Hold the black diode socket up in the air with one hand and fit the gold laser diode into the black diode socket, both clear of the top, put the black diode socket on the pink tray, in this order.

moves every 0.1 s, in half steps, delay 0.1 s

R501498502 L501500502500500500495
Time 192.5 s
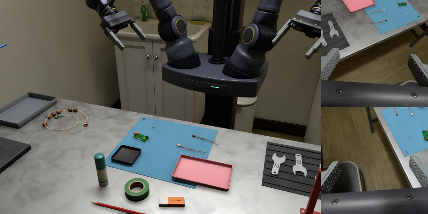C529 R473578511562565457440505420110e475509597 L597573467433564462444489582110e618503558

L492504498500504500500
L475512493499508498484
L458524487498514497500
L442536483499522494482
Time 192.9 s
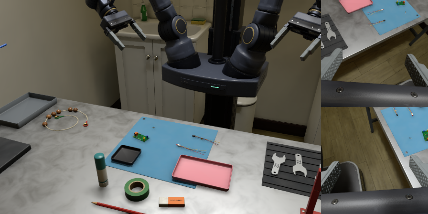C529 R473578511562565457440505420110e475509597 L592576465432564466449491585094e620503554

L429544477498528492500
L422546473498528492488
L420546474499528494500
R501500502 L420546474497530495489
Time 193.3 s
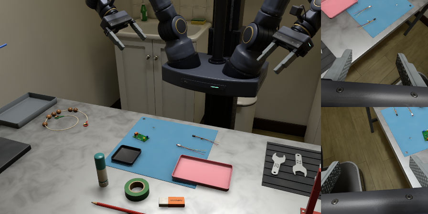C529 R473578511562565457440505420110e475509597 L577585460430568479465493594070e624505542

L418548474496530493500
L420546474496530493492
L419546475498530497500
L419546475499530498493
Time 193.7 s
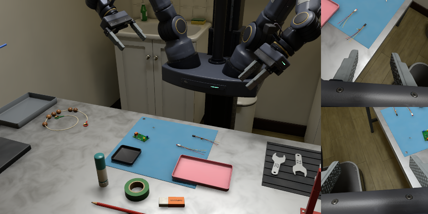C529 R473578511562565457440505420110e475509597 L559596454430571494488497599051e626510520

L420546474497530499500
L420546474496530500492
L420548474497530499500
L421546476498528501495
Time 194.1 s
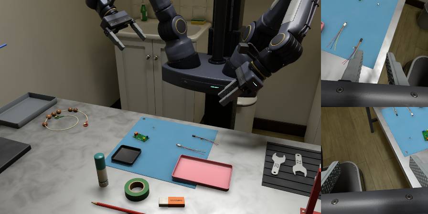C529 R473578511562565457440505420110e475509597 L541607447431572510512498599036e620520498

L424548477498528501500
L432552479498530501500
L449554488497526502500
L469554499498522504500
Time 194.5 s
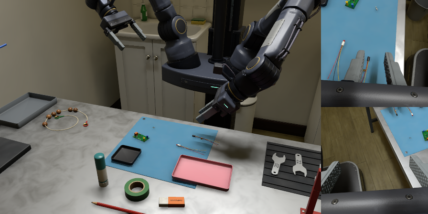C529 R473578511562565457440505420110e475509597 L524620442435571526536499593031e605537478

L486544504499518503500
L493536504499512503500
L498520504498506501500
hold
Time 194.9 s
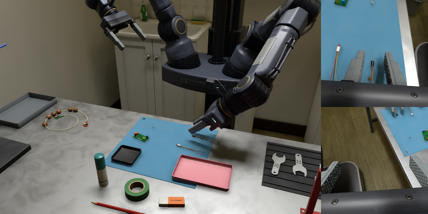C529 R473578511562565457440505420110e475509597 L522628443437570532545500589031e602544474

L501498502500500500500
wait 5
L501496502
hold
L501498502
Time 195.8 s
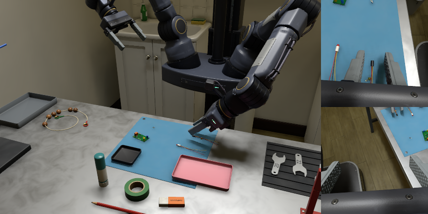C529 R473578511562565457440505420110e475509597 L522628443437571532546500589031e602544474

hold
L501500502500500500483
L500504500500496500500
L497506499500494500500
L497508499
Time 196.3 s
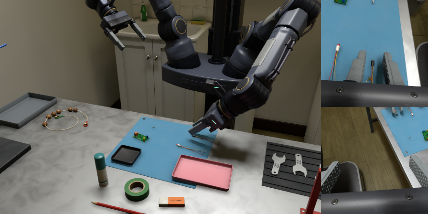C529 R473578511562565457440505420110e475509597 L521629442436571531544500590019e602544474

L498510501
L499510503
L499508503
L499506503
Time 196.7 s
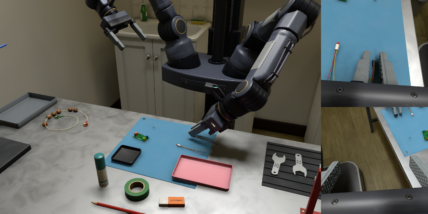C529 R473578511562565457440505420110e475509597 L521631442436571531543500590014e602546473

hold
L499502503
L499502503
L499504503
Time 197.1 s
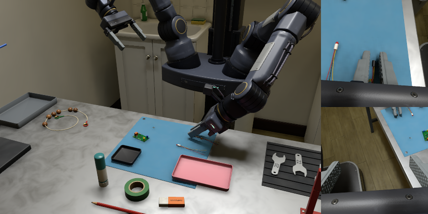C529 R473578511562565457440505420110e475509597 L520632443436571531543500590014e602546473

hold
L501504502
hold
L501498502
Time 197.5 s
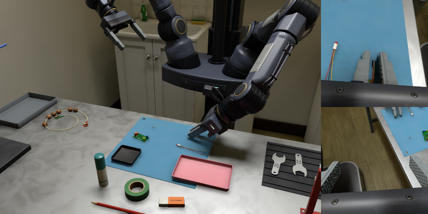C529 R473578511562565457440505420110e475509597 L520633443436571531543500590014e601547472

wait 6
L500498500500500500497
hold
hold
hold
hold
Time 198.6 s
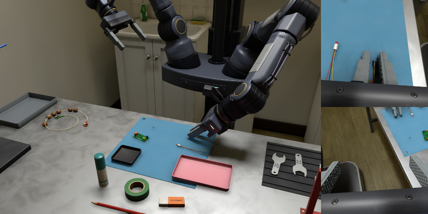C529 R473578511562565457440505420110e475509597 L520633442436571531543500590014e601547472

L503498501500500500497
hold
L501498502500500500497
hold
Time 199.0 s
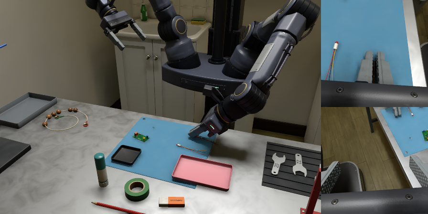C529 R473578511562565457440505420110e475509597 L520633442436571531543500590006e601547472

hold
L501500502498500501507
hold
hold
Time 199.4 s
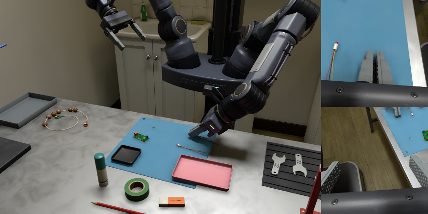C529 R473578511562565457440505420110e475509597 L520633443436571531543500590004e601547472

hold
hold
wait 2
R503500498502506496500 L504478502497504502500
R507504492508512493494 L509456504490508503500
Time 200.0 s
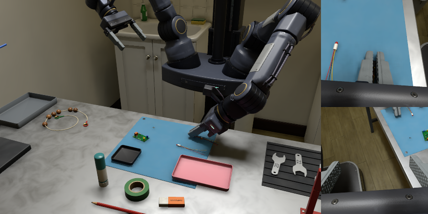C529 R473578511562565457440505420110e475509597 L520633443436570531543500590005e601547472

R509506488512520489500 L513428506483514507500
R513510486514526485489 L509416508477522511500
R515512482518532480500 L504436511462536518500
R515514475522536478495 L496462514450546525500
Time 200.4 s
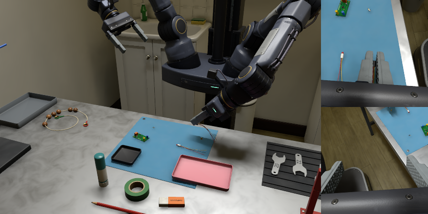C529 R475580508561563453428519433099e475509596 L522618444435571528555518582005e607537479

R517514474524538477500 L490480515445550525500
R519514473523540475494 L488484516443550526500
R517514474522540474500 L489486518442550524500
R517514474519538473495 L491488517441550522500
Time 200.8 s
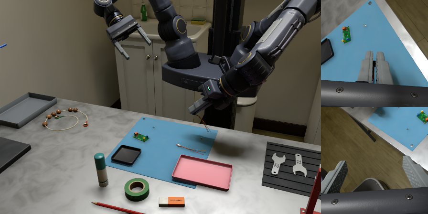C529 R478583502558562447419540458088e475509595 L520614446432570524571553547005e611536480

R517516474521538472500 L490488515440550521500
R516514477521538472495 L490488515442548520500e526512497
R517514474521538472500 L488488516440550521500
R517514474518536471494 L488488516441548518500
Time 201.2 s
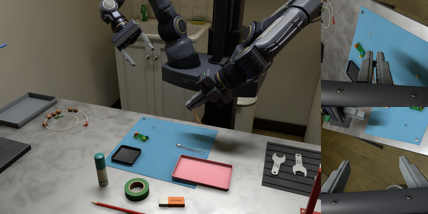C529 R483587496554559440424564494078e474509592 L518611450429568518566573483005e618538480

R517516474519538468500 L488488516438548517500
R516514477519536468495 L490488515438546517500
R518514476517534469500 L490488515440546516500
R517514474516536468496 L488488516438548513500
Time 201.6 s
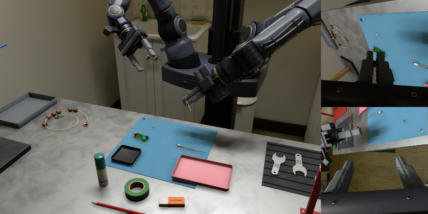C529 R486590490551556434441578521067e473510589 L515609453427567514545562436005e622540480

R517514474515536466500 L489488518435548512500
R517514474515534466500 L489486518436546514500
R518516476517534465500 L490488515435546512500
R515516475516534463497 L488488516434546510500
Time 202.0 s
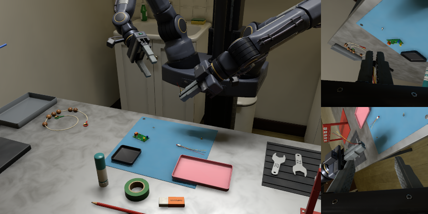C529 R490594484546552428471585543063e472511584 L513606456424565509510525404005e625542480

R515514475514532464500 L488488516436544509500
R518514476514532464500 L488488516438544508500
R520512475512532465500 L490488515437542507500
R522512471510530466500 L492488514439540506500
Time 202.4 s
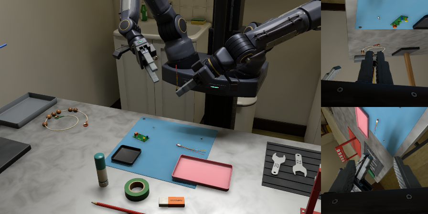C529 R493598478541549423508582557060e470513578 L510604459422563504476476406005e627544479

R526508469508526470500 L492490514446534503500
R529504470508522474500 L493492511455528503500
R527504475507516480500 L494492510467522503500
R525502479503510485500 L497494506479514503500
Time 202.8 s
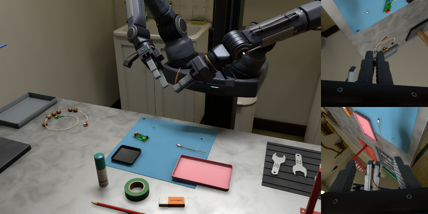C529 R499600471536546419538572558060e469515571 L508602461421561499455440434005e628544479

R519500482501508490500 L498498504489508502500
R514498488500506493500
R507498496501504497500
hold
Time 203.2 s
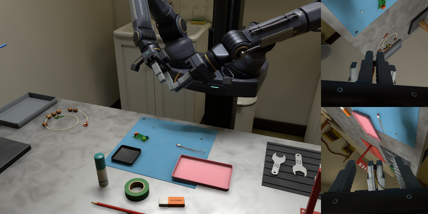C529 R504600467535545418548567557060e470516567 L507602462420560498451434443005e628545479

R501498502500500500500
R501498502
hold
hold
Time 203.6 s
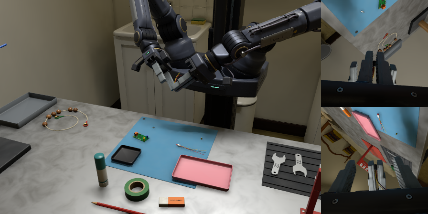C529 R504600467535545418548567557060e471516567 L507602462420560498451434443005e628545479

hold
hold
hold
R500498504 L500498504
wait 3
R503498498500500500460
R509498495500500500460
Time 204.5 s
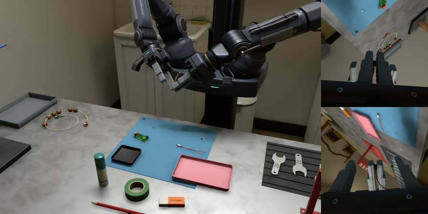C529 R504600467535545418548567557060e471516567 L507602462420560498451434443005e628545479

R510498494500500500460
R509500495
R509500495502500499461
R509498495
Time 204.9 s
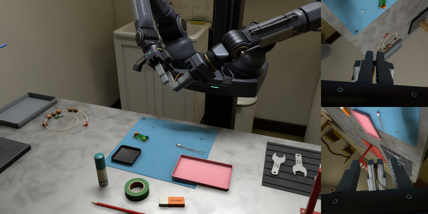C529 R505600465535545418548567557039e472516565 L507602462420560498451434443005e628545479

R505498497
hold
hold
R501498502500500500486
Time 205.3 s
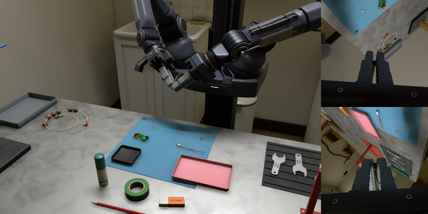C529 R507600464535546418549566558014e472516564 L507602462420560498451434443005e628545479

hold
hold
R499498503
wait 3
R501498502 L501500502500500500519
hold
hold
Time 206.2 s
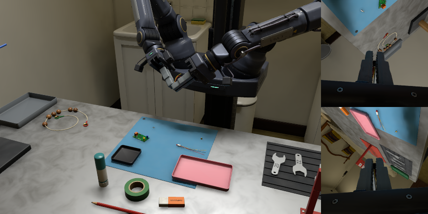C529 R507600464535546418548566558005e472516564 L507602462420560498451434443005e628545479

hold
hold
hold
hold
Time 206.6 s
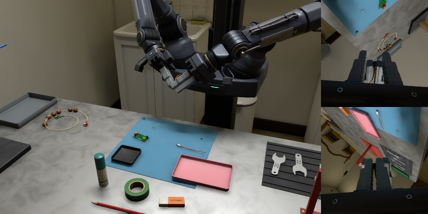C529 R507600464535546418549566558005e472516564 L507602462420560499451434443024e628545479

hold
L517492493496502493500
L536490482493504483500e514496508
L545506469491510473500e504498502
L543528459488514463500e481496495
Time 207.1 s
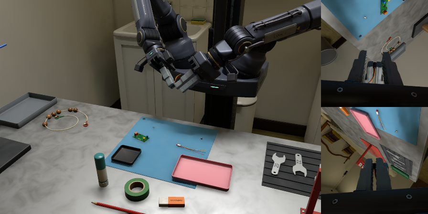C529 R507600464535546418549566558005e472516564 L514602458428569499441438448024e630544480

L537544453487516457500
L534554450486518452500
L533558449488520451500
L531558450489520453500
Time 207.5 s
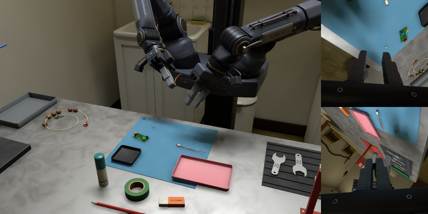C529 R507600464535546418549566558005e472516564 L521611448451587500420455461024e623544477

L532558451492520454500
L530556457493520456500
L522552474496518461500
L511546491497514467500
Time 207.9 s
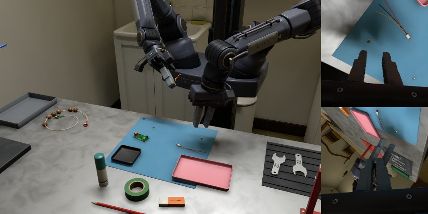C529 R507600464535546418549566558005e472516565 L528624438483599500404484477024e608548472

L505538504498510476500
L500526512498508485500
L499514510
hold
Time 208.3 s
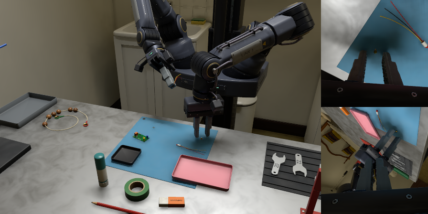C529 R507600464535546418549566558005e472516565 L528632439500600500401500484024e598552470

L501500502
L501498502499500498500
L501498502
hold
hold
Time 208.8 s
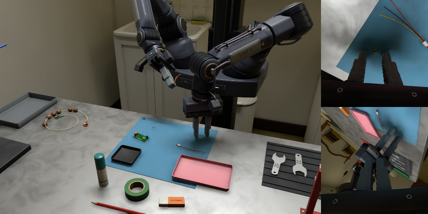C529 R507600464535546418549566558005e472516565 L528632439501600500401500484024e597552470

hold
L499500503501500502497
L499504503
L500508504
L500506504
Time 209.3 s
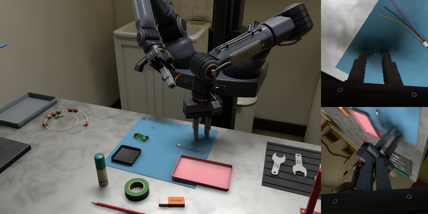C529 R507600464535546418549566558005e472516565 L528633439500600500401500484023e597552470

L500504504500500500497
L500504504
L500504504500500500497
L500502504
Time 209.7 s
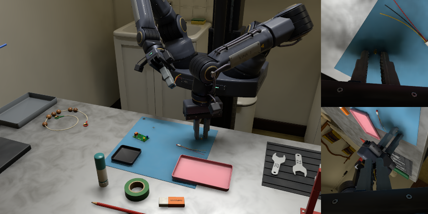C529 R507600464535546418549566558005e472516565 L528635440500600500401500484015e597553470

L499502503e501508497
L501498502e497502499
hold
hold
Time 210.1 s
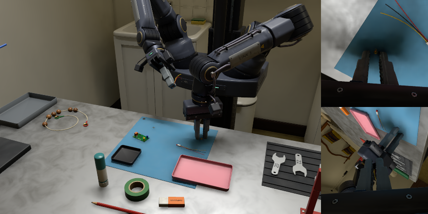C529 R507600464535546418549566558005e472516565 L528635440500600500401500484015e597553470

L499498503500500500497
hold
hold
L500498500498500501500
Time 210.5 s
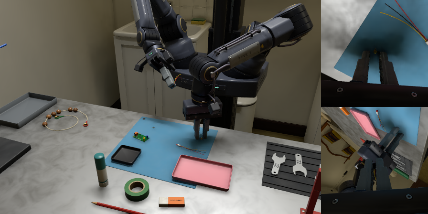C529 R507600464535546418549566558005e472516565 L528635440500600500401500484012e597553470

L500498500498500501497
hold
L501498502500500500497
hold
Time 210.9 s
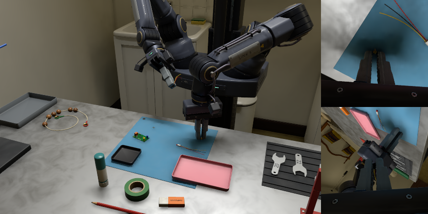C529 R507600464535546418549566558005e472516565 L528635440500600500401500484005e597552470

hold
hold
hold
L501498502500500500507
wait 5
L499480503500490504500
L499462503502476508500
L498458504507460512500
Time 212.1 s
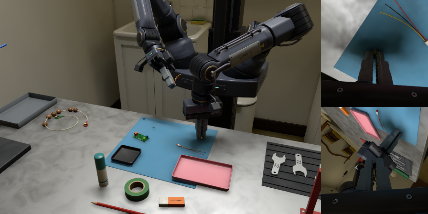C529 R507600464535546418549566558005e472516565 L528633440499600500402499481005e598551470

L493464508509448516500
L490472510513440518500
L490480510515438521500
L488484511518436522500
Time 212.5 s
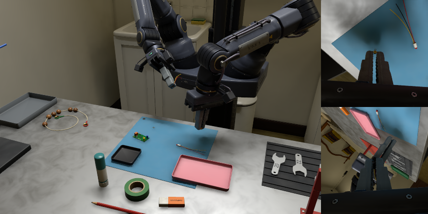C529 R507600464535546418549566558005e472516565 L526625441487599504416491446005e602547472

L489484513520436518500e530496504
L489484513524438518500
L488486511527438519500
L488486511529440518500
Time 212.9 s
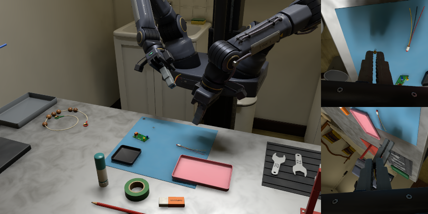C529 R507600464535546418549566558005e472516564 L524622443468595508454492412005e609545474

L488484511531440517500
L490482510534442515500
L489484513539444515500
L488484511541444515500
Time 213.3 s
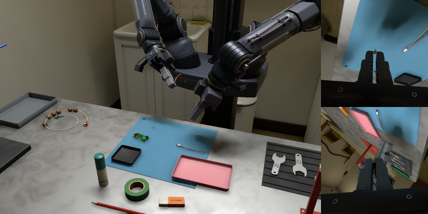C529 R507600464535546418549566558005e472516564 L521619446451586511503515401005e615543476

L488484511541444515500
L488484511543448514500
L487484514546452512500
L489484513549452513500
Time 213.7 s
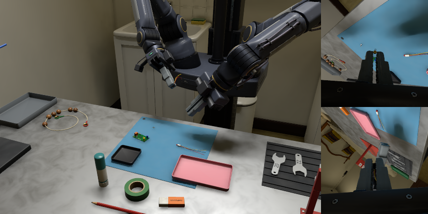C529 R507600464535546418549566558005e472516564 L518616448437577514535543417005e619543477

L488484511549454513500
L488484511552456514500
L486484512555458512500e519524493
L489484513557462511500e518526492
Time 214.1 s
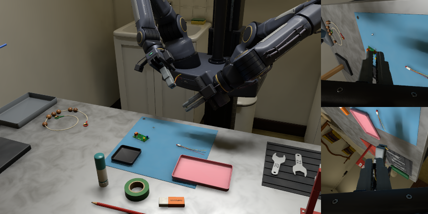C529 R507600464535546418549566558005e472516564 L515612450423562517553576462005e624546477

L488484511558464513500
L486484512558466513500
L487484514562468511500
L489484513561472509500
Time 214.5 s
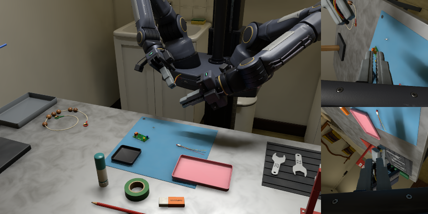C529 R507600464535546418549566558005e472516564 L513609452415549519551586508005e626550476

L487486514556476509500
L481486523549480509500
L478486529541484506500
L480488530531490505500
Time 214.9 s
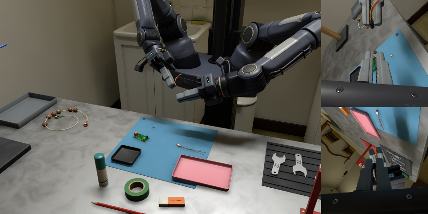C529 R507600464535546418549566558005e472516564 L509606456407533519538574556005e628555474

L484492523521494504500
L490494515511496503500
hold
hold
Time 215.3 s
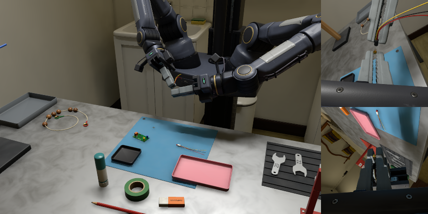C529 R507600464535546418549566558005e472516564 L506605460406527519533566567005e629557473

hold
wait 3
L500498504501500497500
L500496507
L500496507
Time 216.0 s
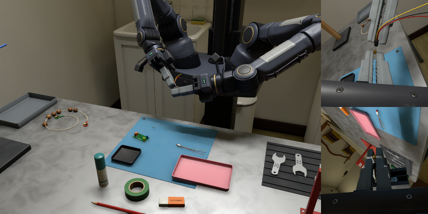C529 R507600464535546418549566558005e472516564 L506605460406528519533566567005e628556474

L500496504499500498500
hold
L500498504
hold
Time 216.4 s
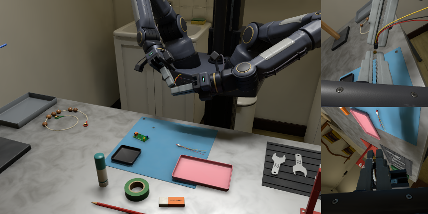C529 R507600464535546418549566558005e472516564 L506604461406529519534566567005e628554474

hold
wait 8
L501498502
L501496502
hold
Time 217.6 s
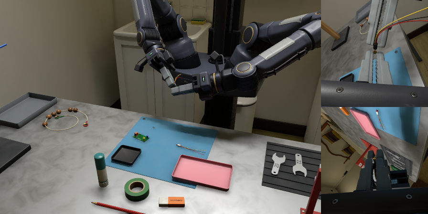C529 R507600464535546418549566558005e472516564 L506604461406529519534566567005e628554474

L500496504
hold
L502496503
L502496503
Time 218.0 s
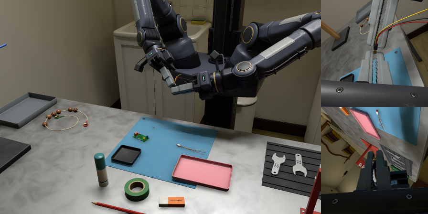C529 R507600464535546418549566558005e472516564 L506604461406529519534566567005e628554474

L502494503
L501494506
L501494506
L501494506
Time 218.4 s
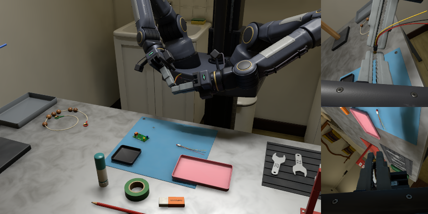C529 R507600464535546418549566558005e472516565 L506603462406530519534566567005e629553475

L501494506
L501494506
L501494506
L503494505
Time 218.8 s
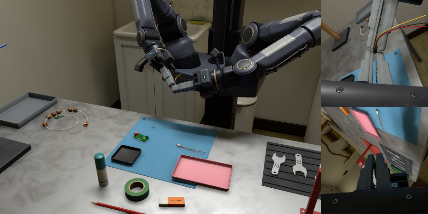C529 R507600464535545418549566558005e472516565 L507602462406530519534566567005e629553475

hold
L501494506
hold
R501498502500500500500 L499498503500500500500
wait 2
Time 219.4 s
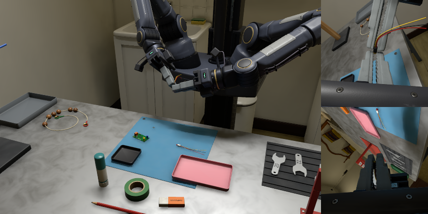C529 R507600465536545418548566558005e472516565 L507602462406530518534566567005e629552475

R501500502
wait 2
L499500503501500502500
L498500501
hold
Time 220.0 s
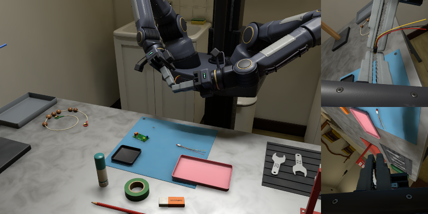C529 R507600465536545418549566558005e472516565 L507602462406529519534565568005e629553475

hold
hold
L501498502500500500515
hold
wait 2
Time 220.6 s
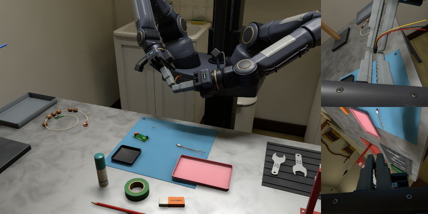C529 R507600465536545418548566558005e472516565 L507602462406529519534565568013e629553475

hold
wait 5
L513502490499500498500
R502498499499500503500 L529504478498500497500
R505502485495494512500 L548498479496500486500
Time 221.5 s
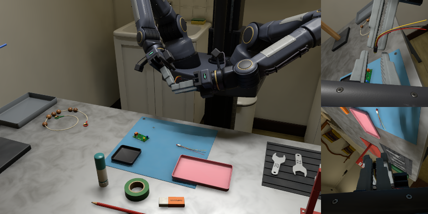C529 R507600465536545418548566558005e472516565 L508602461406529519534565568020e630553475

R510506469491486524500 L564492486495500475500
R512512449485478539500 L569490495494500469500
R517516430482472552500 L570490497493500467500
R520518419480468560500 L563490498495500471500
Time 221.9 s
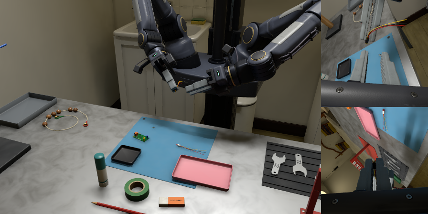C529 R509601457536546419530577557005e474518558 L520602458412544517544561566020e631539484

R521518416479466563500 L550490499496500477500
R522518411477464564500 L537492500496500481500
R520518412477464564500 L524494502497502488500
R520518415477462564500e536544435 L513498502499502494500
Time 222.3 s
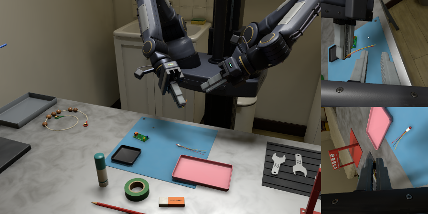C529 R514606438535550420477587544005e482525543 L532600457422560515554554564020e629527494

R520518412477460564500e551546436
R520518412479462563500e567550436
R522518414479462563500e577556437
R522516411476460562500e578568439 L499496503
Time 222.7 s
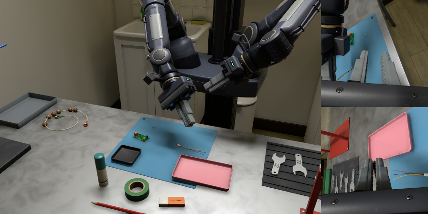C529 R519611419534553422429569516005e493535529 L534600457424563516556553563020e629526495

R520518412478458561500e568582442
R519530422480460560500e552596447
R517542434481464555500
R511552459485472541500
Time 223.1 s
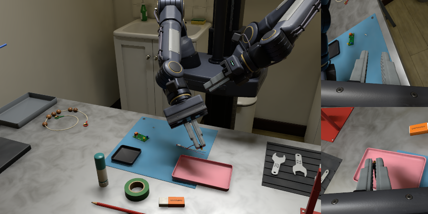C529 R524616400532556424406528481005e508552517 L534599457424563516556553563020e629525495

R503554482488480528500
R499546494492488518500
R501530497495492512500
R501516502
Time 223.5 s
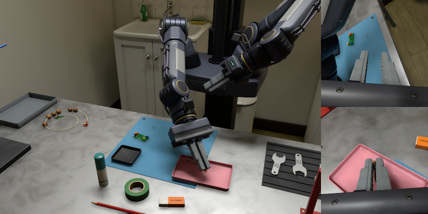C529 R526628393531557424407502463005e510569511 L534600457424563516556553563020e629525495

hold
hold
R499496503500500500500
hold
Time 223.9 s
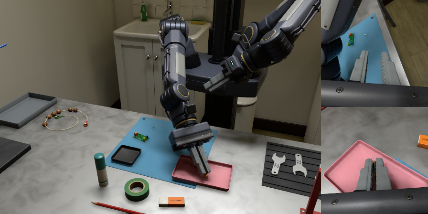C529 R526630393532557424408500462005e510569511 L534600457424563516556553563020e629525495

hold
R498500504
R498504504
R498506504
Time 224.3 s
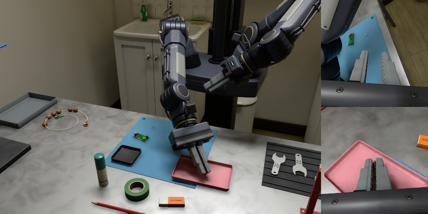C529 R526630393531557424408500462005e510569511 L534600457424563516556553563020e629525495

R499504505
R499502505
R499500503
R499502503
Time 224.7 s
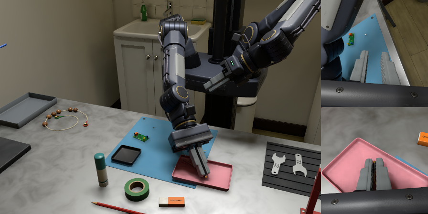C529 R526631393532557424408500462005e510570511 L534600457424563516556553563020e629525495

hold
R499498503
hold
hold
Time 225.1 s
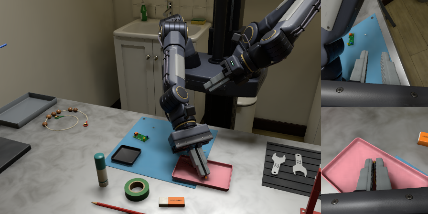C529 R526632393532557424408500462005e510570511 L534600457424563516556553563020e629525495

hold
hold
hold
R500498504500500500519
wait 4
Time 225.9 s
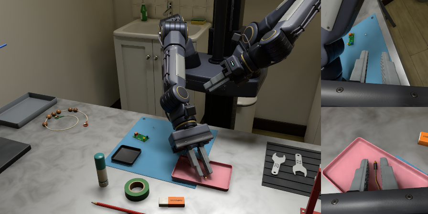C529 R526632393531557424408500462024e510570511 L534600457424563516556553563020e629525495

R497488506
R494472513500500500504
R491450524
R488438535500500500506
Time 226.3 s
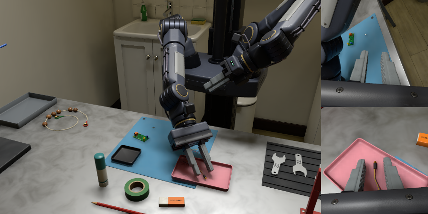C529 R525629394531557424408500462028e509567512 L534600457424563516556553563020e629526495

R485430541
R482432545500500500504
R485438541
R486446536
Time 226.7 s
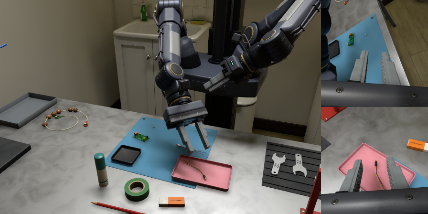C529 R522615402531557424407500462038e505549518 L534600457424562516556553563020e629526495

R490460527
R492472518
R495484512
R497492506500500500503
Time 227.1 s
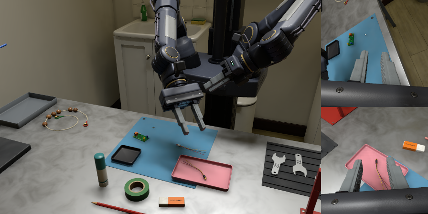C529 R520606408531557424407500462038e503539524 L534600457424563516556553563020e629526495

hold
R499498503
hold
hold
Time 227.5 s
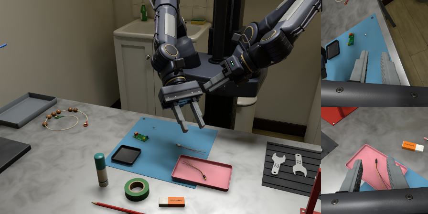C529 R519605408531557424407500462038e503539524 L534600457424563516556553563020e629526495

hold
hold
hold
hold
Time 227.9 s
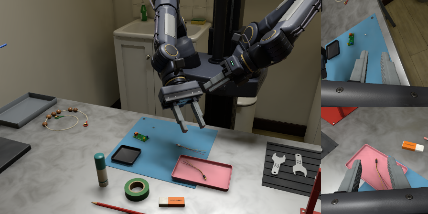C529 R519605408531557424407500462041e503538524 L534600457424563516556553563020e629526495

hold
hold
hold
hold
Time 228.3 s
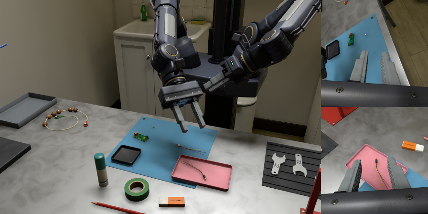C529 R519605408531557424407500462041e503539524 L534600457424563516556553563020e629526495

hold
hold
hold
hold
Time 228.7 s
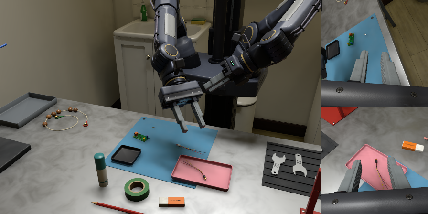C529 R519605408531557424407500462041e503539524 L534600457424563516556553563020e629526495

done
